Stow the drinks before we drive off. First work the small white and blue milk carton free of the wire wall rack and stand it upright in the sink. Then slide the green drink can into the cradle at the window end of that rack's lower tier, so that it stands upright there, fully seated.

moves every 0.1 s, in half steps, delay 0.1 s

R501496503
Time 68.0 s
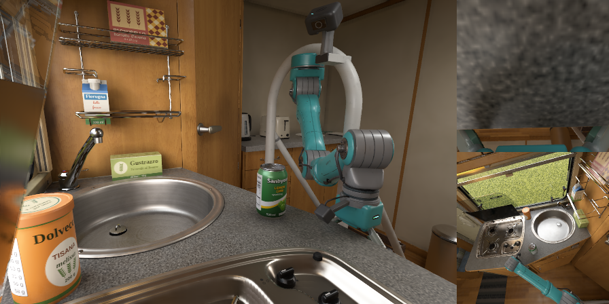C512 R567581356500600500456500590096

R502492504496500502500
R505486506489500505500
R511476512483500510500
R515466517477500513500
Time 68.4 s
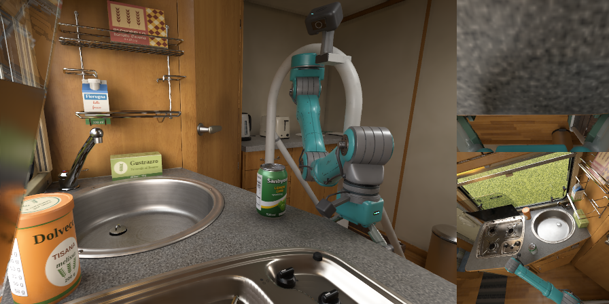C512 R567579356497600495456504590096

R517456521471500517500
R513448526469500520500
R504438529471500521500
R495428533470502523500
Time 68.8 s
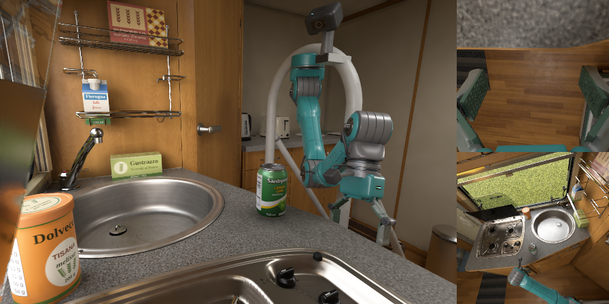C512 R570569361484595473454517587096

R477420533471506524500
R459414535474508523500
R443412534480508522500
R432416531486510520500
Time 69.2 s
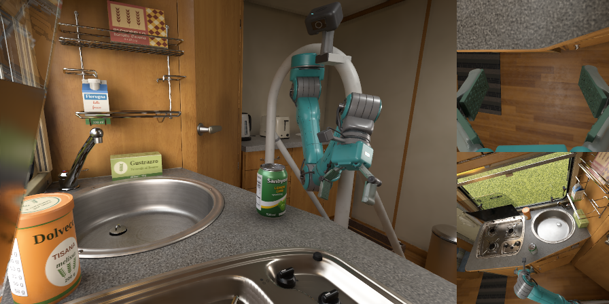C512 R563552368468584456454527584096

R423422527490512518500
R419426526493512517500
R415432529496512517500
R415436529497514515500
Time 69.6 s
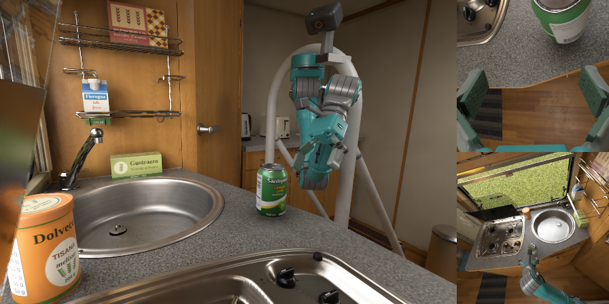C512 R546535374454575453457527586096

R412438529497514515500
R409442530500514514500
R408444531501514513500
R407448533502514511500
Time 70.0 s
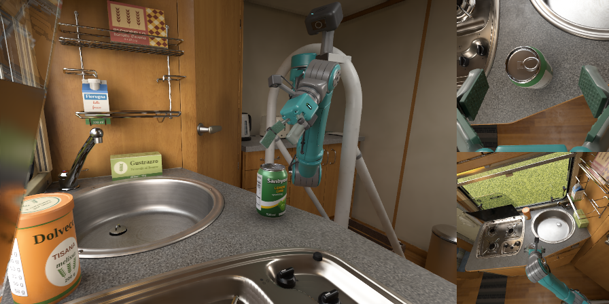C512 R526523380442569458464524590096

R406450535503514509500
R406452535503514509500
R407454536503514509500
R406456537506516509500
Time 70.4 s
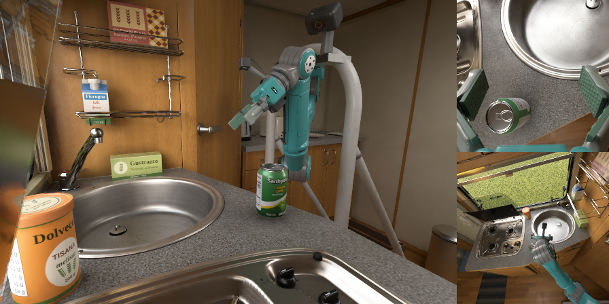C512 R505512387433566466472519594096

R405458539506516509500
R403460538505516506500
R404462541505514506500
R404464541507514507500
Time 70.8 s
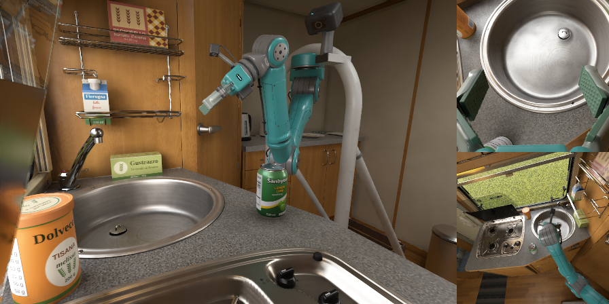C512 R483504395426564478482514597096

R403468542508516506500
R403468542507516505500
R404472543505514506500
R404476543505514506500
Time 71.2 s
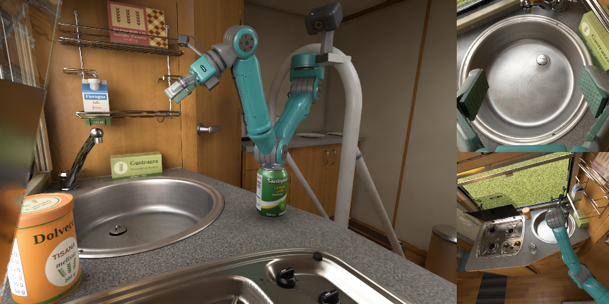C512 R462497404422562490493507599096

R403478545507514505500
R403482545507514505500
R411488541505514506500
R425490535505512506500
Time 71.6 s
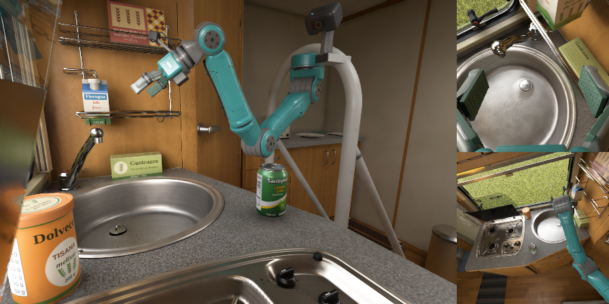C512 R440494413420560502504502600096

R445494527504508505500
R465496519501504503500
R483498510
R495496504
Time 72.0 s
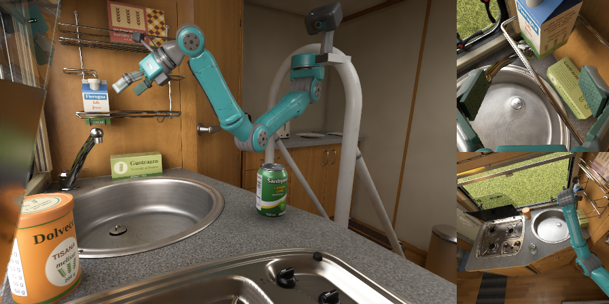C512 R429493418419558508509500600096

hold
R502496501500502500500
hold
R502498504
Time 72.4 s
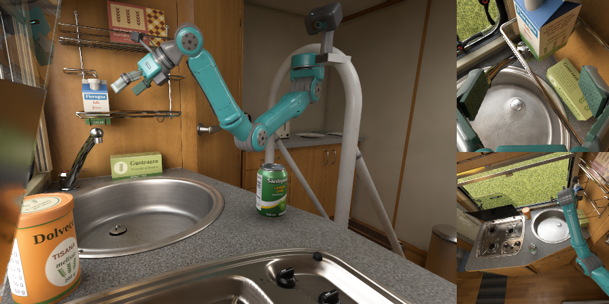C512 R428493418419558508510500599096

R492502509
R474506516
R458510522
R449514525
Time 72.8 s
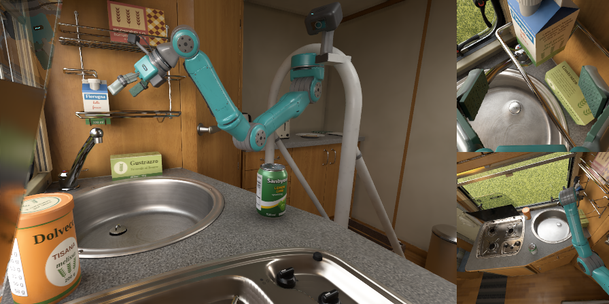C512 R424494420419558508510500599096

R449512525
R453508519
R459504513
R462504510
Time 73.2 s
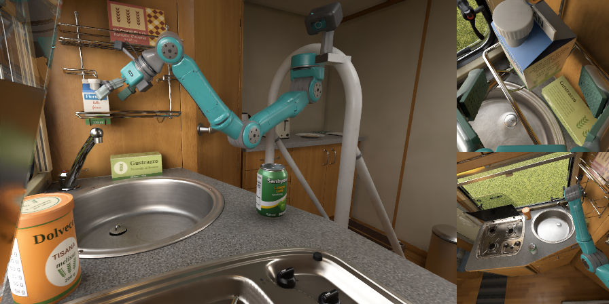C512 R413497424419558508510500599096

R463502508
R463500508
R465500505
R469502503
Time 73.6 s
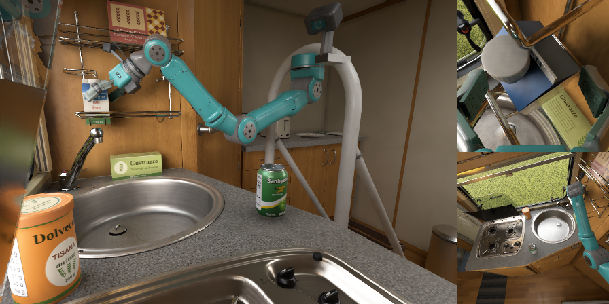C512 R404498426419558508510500599096

R479500505
R492496504
hold
R503498499501500503486
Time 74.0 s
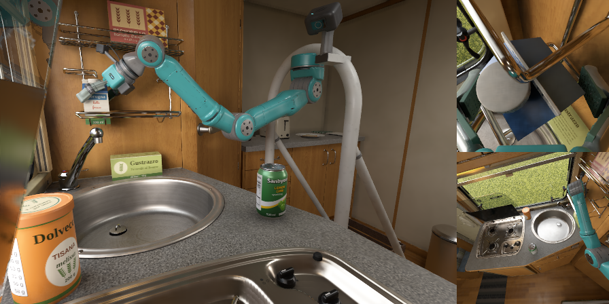C512 R400499426419558508510500599096

hold
R503498502500500500500
hold
hold
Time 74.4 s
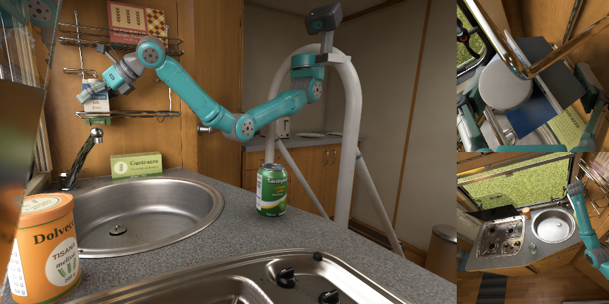C512 R400499426418557508510500599084

hold
hold
R502496501500500500497
R502494504
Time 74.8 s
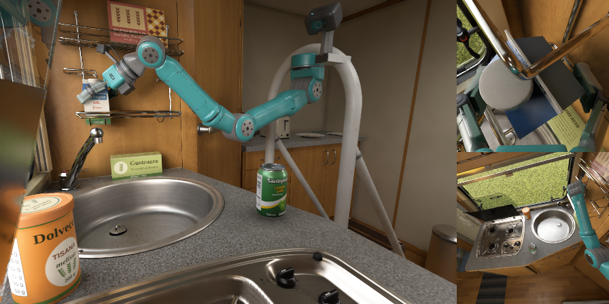C512 R400499426418557508510500599084

hold
R503494502
hold
hold
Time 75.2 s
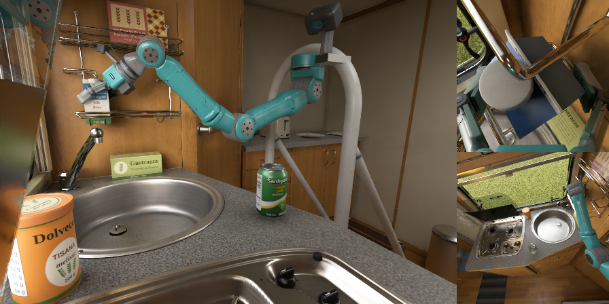C512 R400499426418557508510500599084

hold
hold
R516494509
R529492515
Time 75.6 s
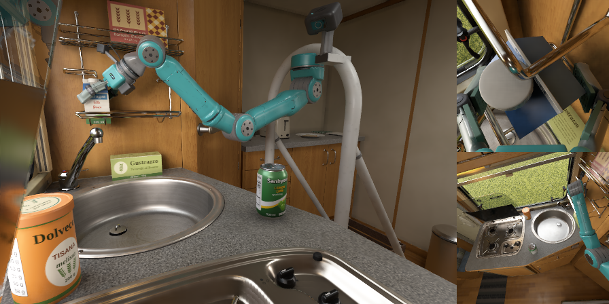C512 R400499426418557508510500599083

R539492517
R545494519
R545494519
R542490517500500500500
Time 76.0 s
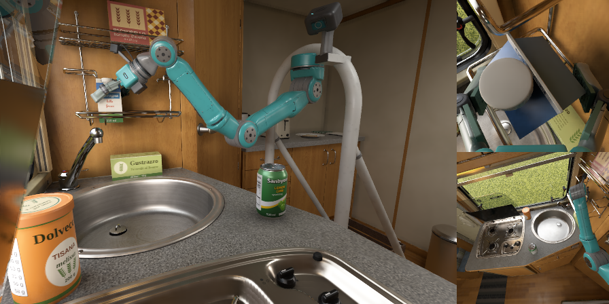C512 R409498430418557508510500600083

R535474509
R528458502
R521446495
R517446485
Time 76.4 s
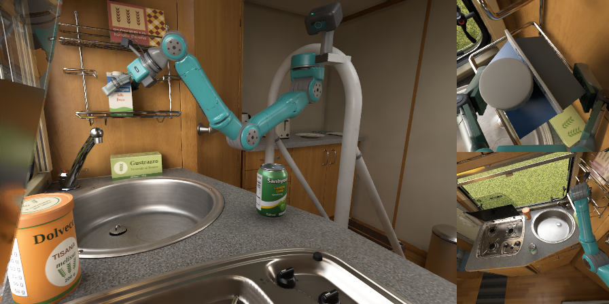C512 R416492431418557508510500600083

R521460466
R530478446
R538488431
R541494426
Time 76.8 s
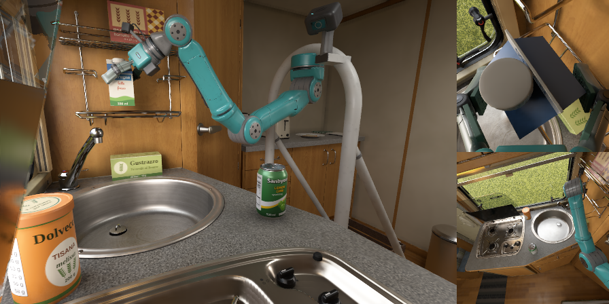C512 R421485422418557508510500600083

R547504421
R553516420498500499500
R557534428499500497500
R554554440
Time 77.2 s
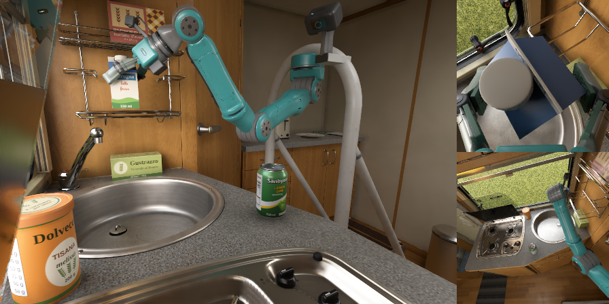C512 R431488404419558508510500599083

R542574449499500497500
R532584457
R521590463500500500500
R514592466
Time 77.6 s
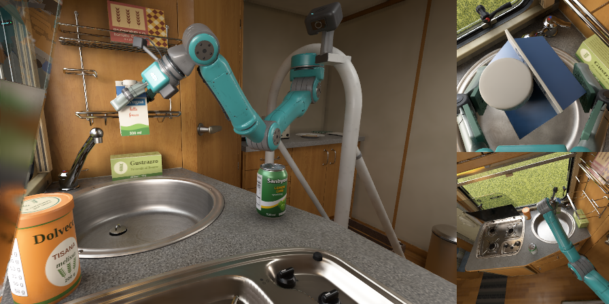C512 R440505393420559509511500599083

R507594468
R500596471
R498596474499498502500
R498596474
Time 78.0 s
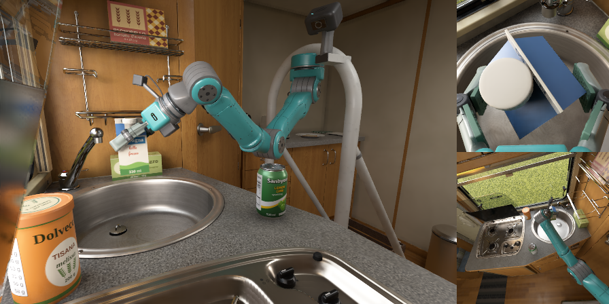C512 R440528385419559509511500599083

R499596477
R498596482
R499594484501498503500
R500590490
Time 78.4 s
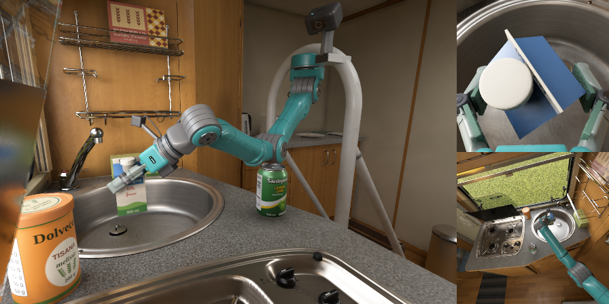C512 R439550380419558508510500599083

R501582496
R500566500
R502550501
R502536504
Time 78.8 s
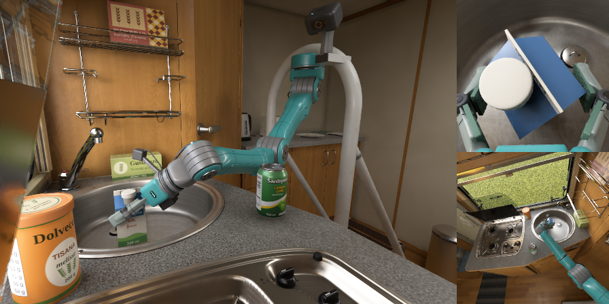C512 R439567379418557508510500600083

R501516503
R501502503
hold
R503496502
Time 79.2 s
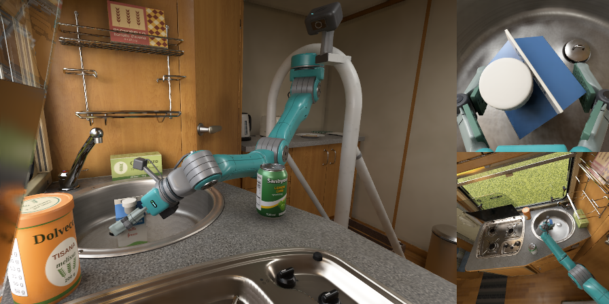C512 R439571379418557508509500600083

hold
R502500501
R501502503
R501504503
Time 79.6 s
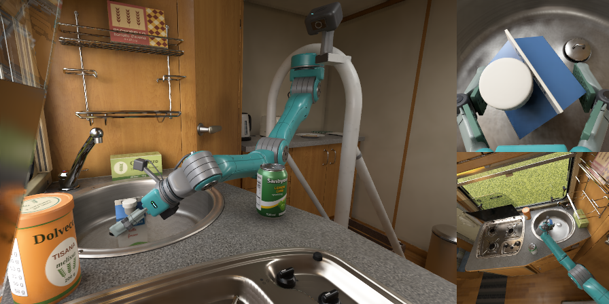C512 R439572379418557508509500600083

R501504503
R502504501
R502506501
R502506501
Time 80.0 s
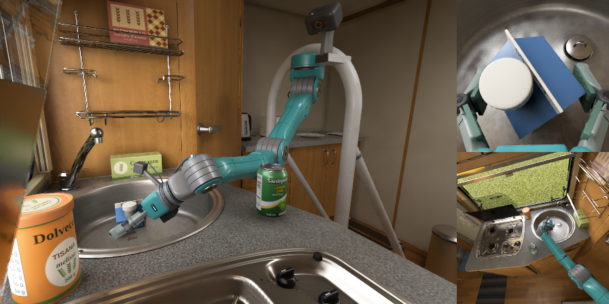C512 R439574379418557508509500600084

R501496503
hold
hold
R503496502
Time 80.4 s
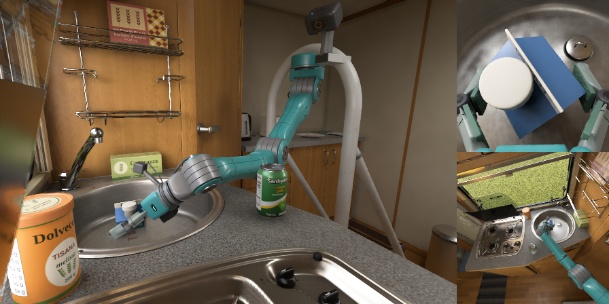C512 R439574379418557508509500600084

hold
hold
R501496503500500500512
hold
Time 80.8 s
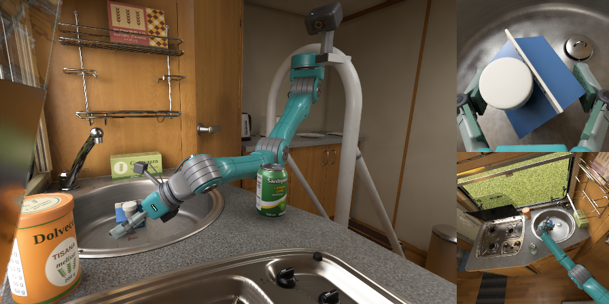C512 R439574379418557508509500600083

hold
hold
hold
hold
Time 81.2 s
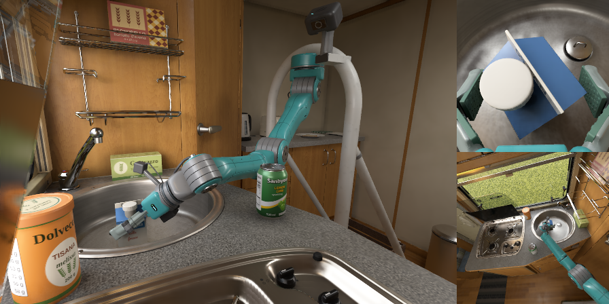C512 R439574379418557508509500600096

R503494502
R509474501
R514452500
R520434499
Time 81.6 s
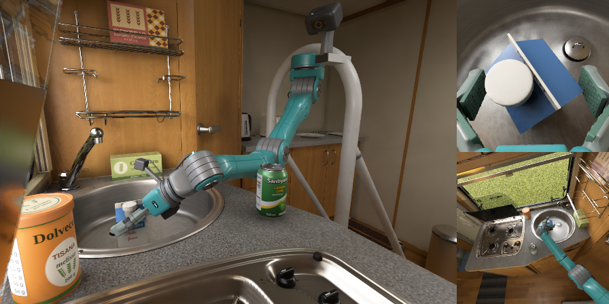C512 R440570378418557508509500600096

R524424500
R534414499498498499500
R544412499499496497500
R559414499501492496500
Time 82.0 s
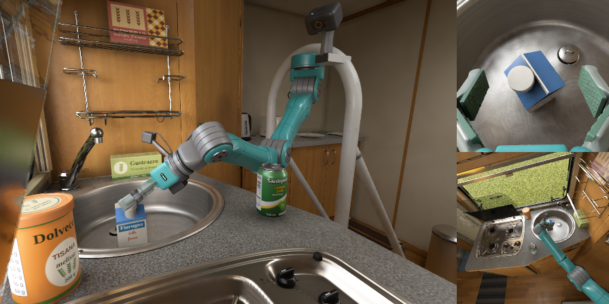C512 R447554378419558506508500600096

R570416497499488494500
R580422497499486494500
R586428499499484494500
R593436496498484496500
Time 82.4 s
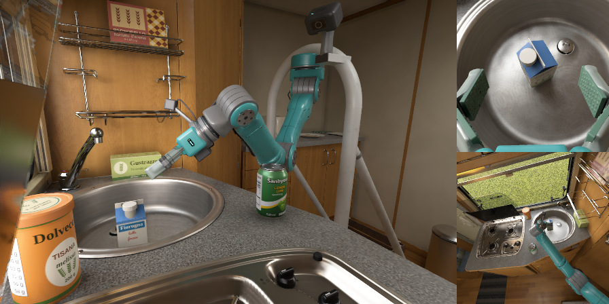C512 R463537377421561498498501600096

R597446494498484496500
R602458493499482497500
R605466492498482499500
R608474492497484501500
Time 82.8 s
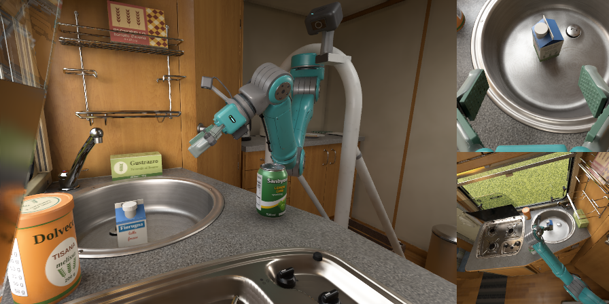C512 R484526376423563486484502599096

R611484491499484502500
R611490491499482504500
R611496491499482504500
R611504494499484504500
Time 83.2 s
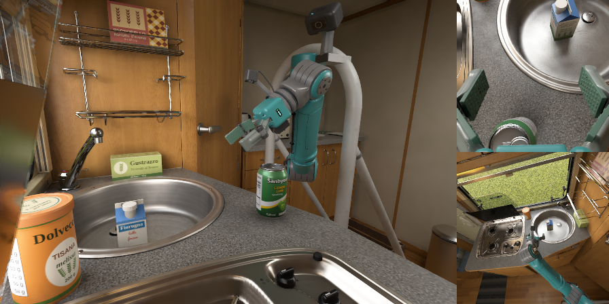C512 R508523373425561475471503596096

R608514499499484504500
R593524506501484506500
R578532510502486504500
R555532511502490504500
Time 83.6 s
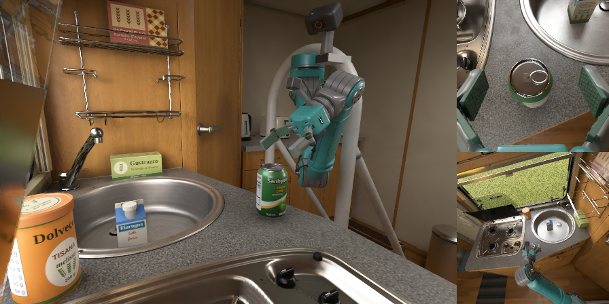C512 R530527373426558466459502591096

R534524511501494503500
R514512507
hold
hold
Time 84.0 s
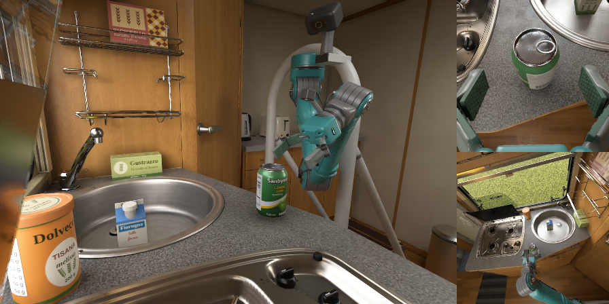C512 R536532375426557463456500590096

hold
R502496504
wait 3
R487512498
R473528493
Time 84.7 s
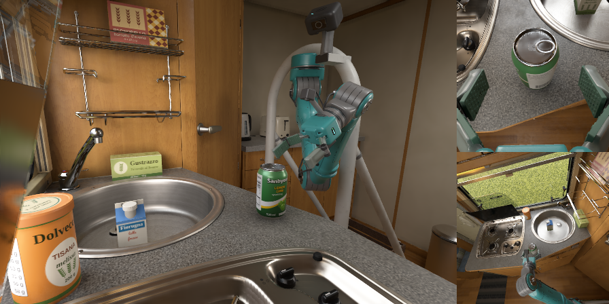C512 R536532375426557464456500590096

R465536491
R465536488
R466534489500498500500
R471532490
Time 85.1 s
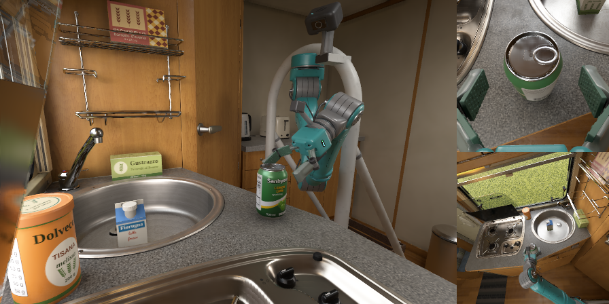C512 R529540372426557464456500590096

R475528490
R478522492
R488512496
hold
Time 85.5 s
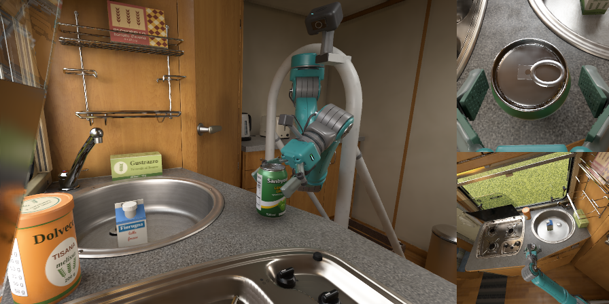C512 R523546369427557464455500590096

hold
R503496502500500500465
hold
R501496503
hold
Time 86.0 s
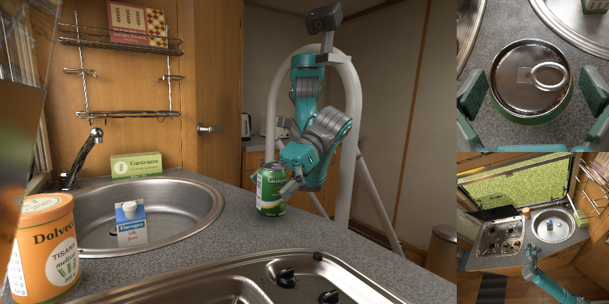C512 R523547369427558464455500590096

hold
hold
hold
hold
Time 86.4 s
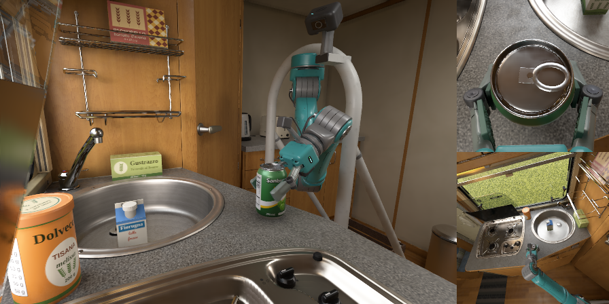C512 R522547369427558464455500590064

R501496503500500500495
hold
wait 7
R500496500
hold
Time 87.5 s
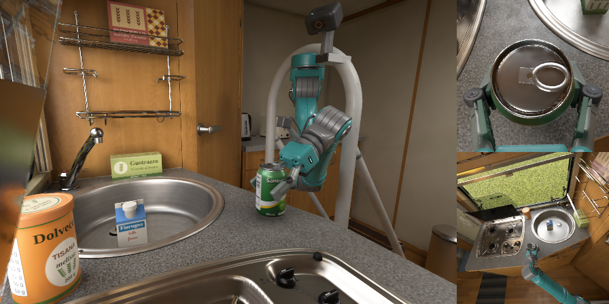C512 R522547369427558464455500590064

R501496503
hold
R502492504
R501474503
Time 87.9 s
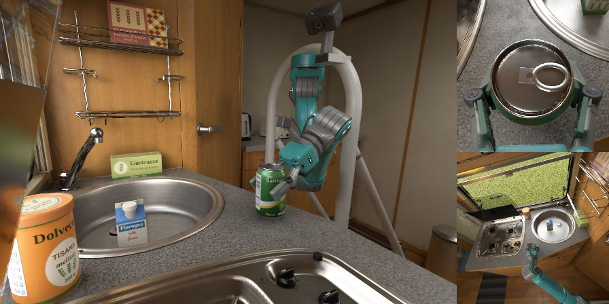C512 R522547369427558464455500590064

R497452505500502500500
R477436513500506500500
R451428522500512500500
R431432530500518500500
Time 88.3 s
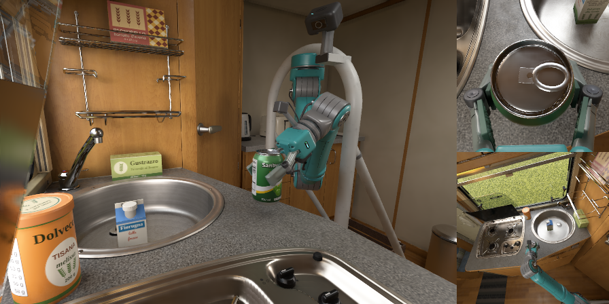C512 R518537371426558466458500591064

R420436535500520500500
R415440536499520502500
R413442538499520502500
R415446539500520500500
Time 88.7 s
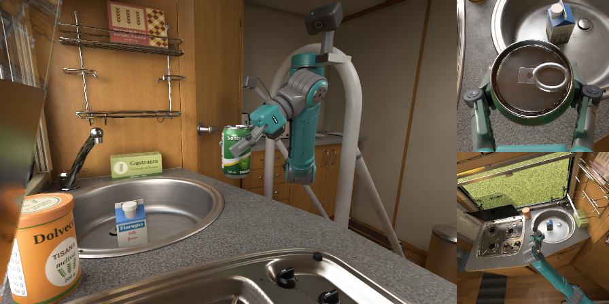C512 R500524377421557477472500596064

R414446540500520500500
R412448539500522500500
R412448539500522500500
R414450540499520502500
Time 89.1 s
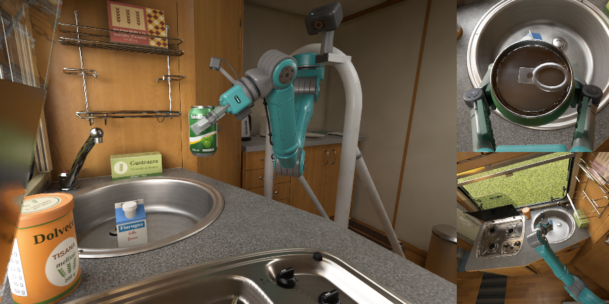C512 R481514385419558490488500599064

R414450540499520502500
R413448542500520500500
R413448542500520500500
R414450540500520500500
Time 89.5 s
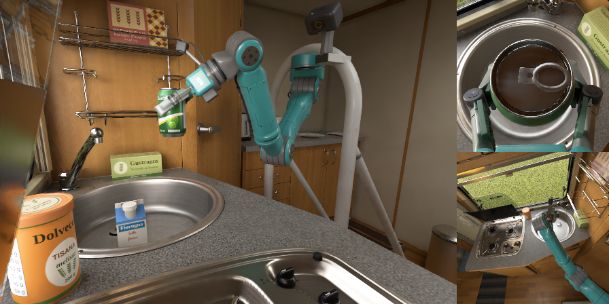C512 R461503394418558503504499600064

R415450539500520500500
R416448541499520502500
R416450541499520502500
R425454538499518502500
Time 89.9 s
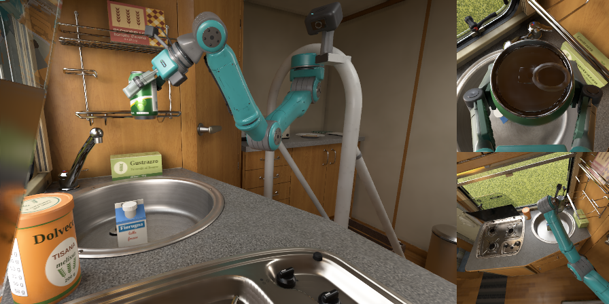C512 R441493402420558516520499598064

R437460532500514500500
R455470523500510500500
R471480517500506500500
R489488509
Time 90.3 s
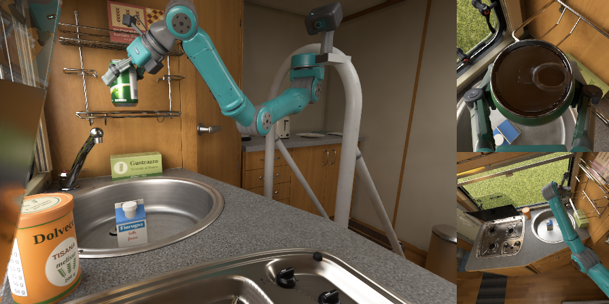C512 R428487408422558524530499596064

hold
R502494501499500502500
hold
R503496502
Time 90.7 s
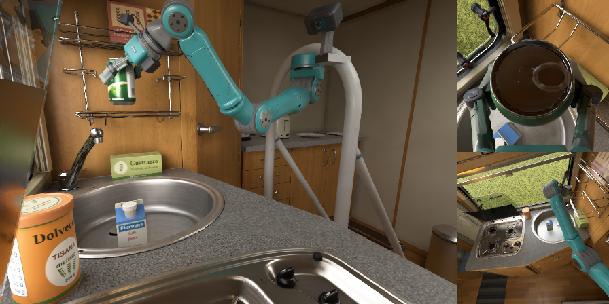C512 R427486409422557525530500595064

R501496506
R492496522
R482496544
R472498561
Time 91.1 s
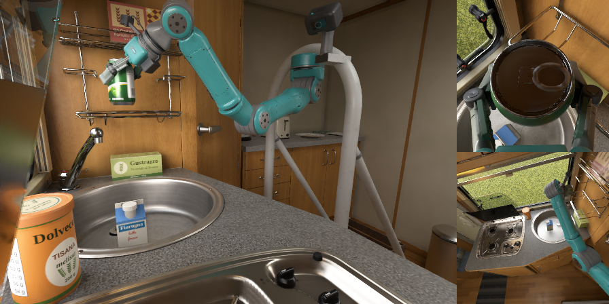C512 R426486412422557525530500595064

R467500569
R464498573
R467500569
R475518551
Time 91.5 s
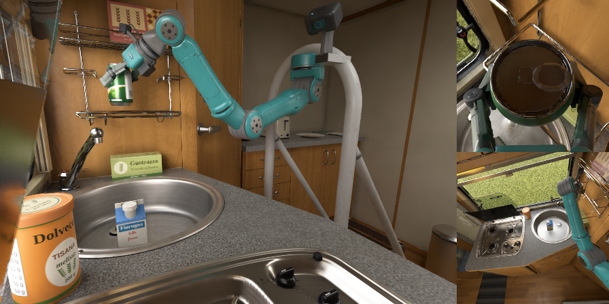C512 R418487426422557524530500596064

R483534532500502500500
R488542514
R485540504
R476524493
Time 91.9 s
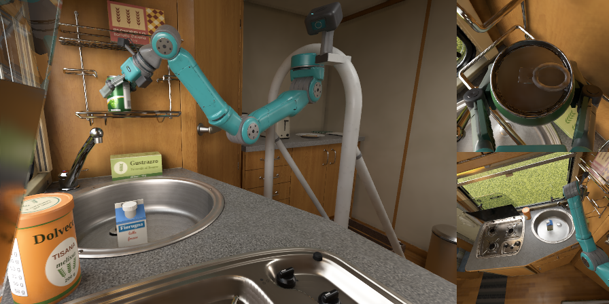C512 R414495432422557525531500595064

R466510486
R463500484
R463498484
R467496485
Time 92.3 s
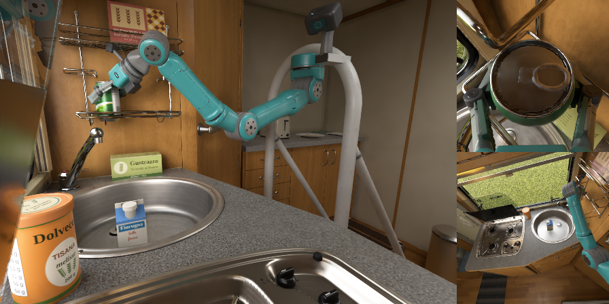C512 R405498429422558526531499595064

R472494488
R485494494
R496494499
hold
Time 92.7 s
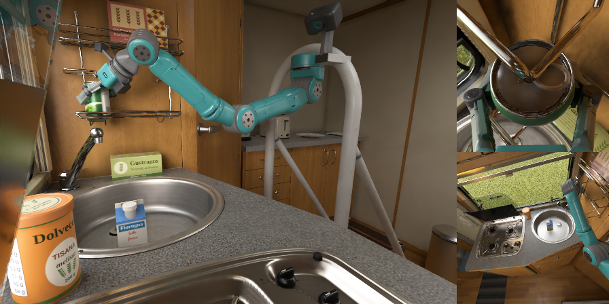C512 R400498427422558525531500595064

hold
hold
R503500502
R503504502
R502506501
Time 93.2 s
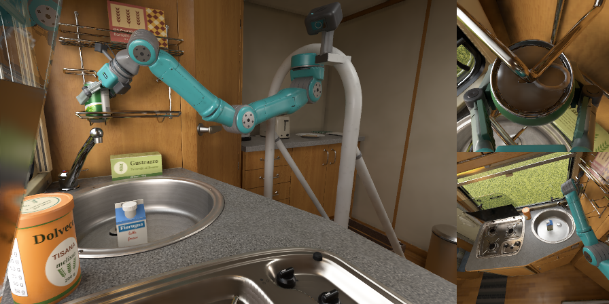C512 R400499427422558525530500595064

R502504501
R502506501
R502496501
hold
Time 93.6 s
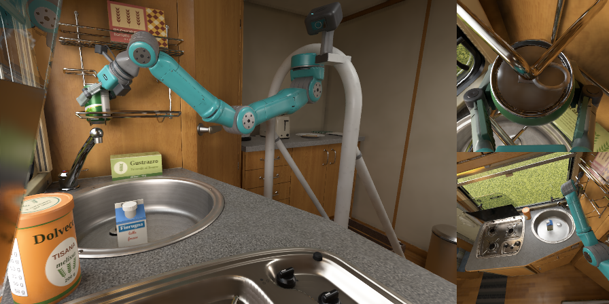C512 R400500427422557525531500595064

R503496502
hold
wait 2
R502498501500500500524
hold
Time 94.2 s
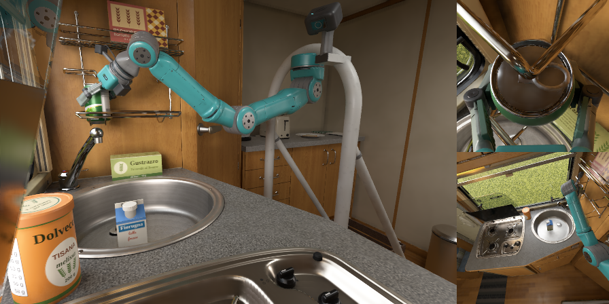C512 R400500426422557525530500595064

hold
hold
hold
hold
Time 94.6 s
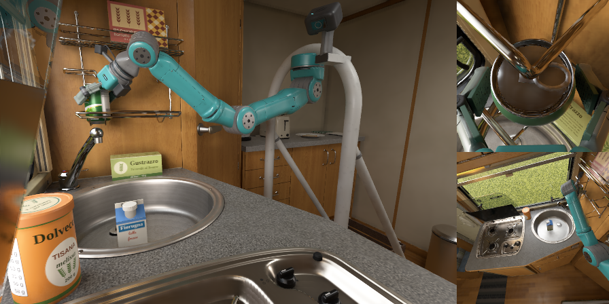C512 R400500426422557525530500595088

hold
R514494500
R531490494
R545488487
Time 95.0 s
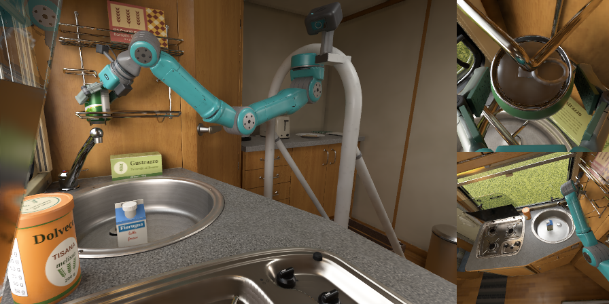C512 R402499426422557525530500595088

R555486484
R560486480
R559486478
R564486471
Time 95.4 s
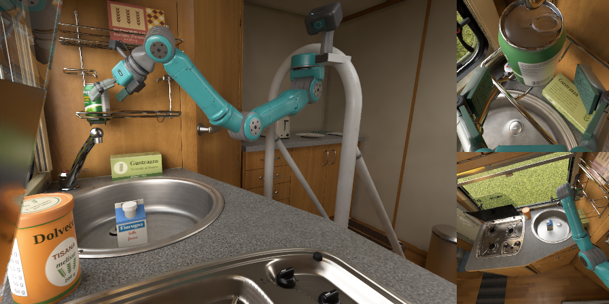C512 R414497422422557525530500595088

R571488464
R570490461
R563488465
R547490474
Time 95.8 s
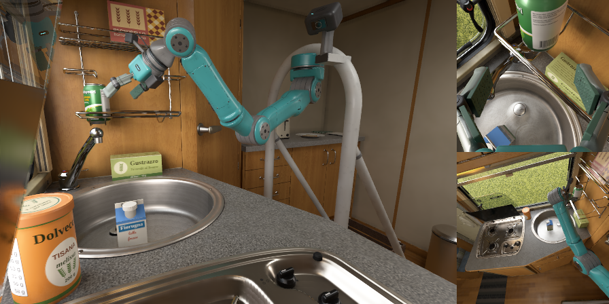C512 R428495414422557525530500595088

R534494482
R518496491
R508496498
hold
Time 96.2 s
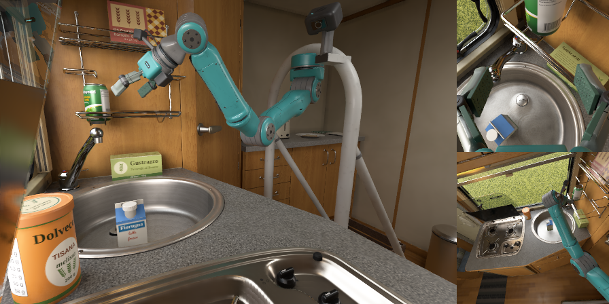C512 R434494410422557525530500595088

hold
R501496503
hold
hold
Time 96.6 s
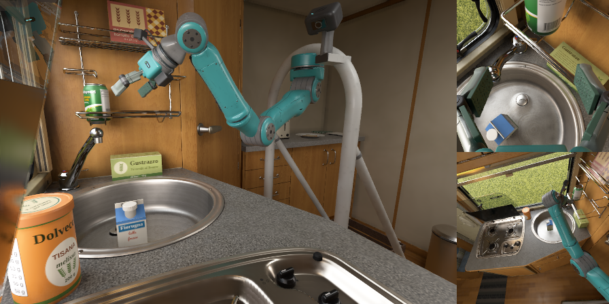C512 R435494410422557525530500595088

hold
hold
hold
hold
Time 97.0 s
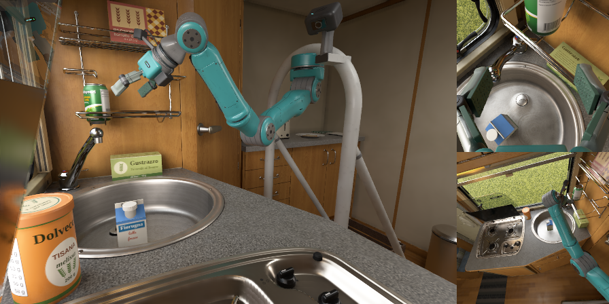C512 R434494410422557525530500595088

done
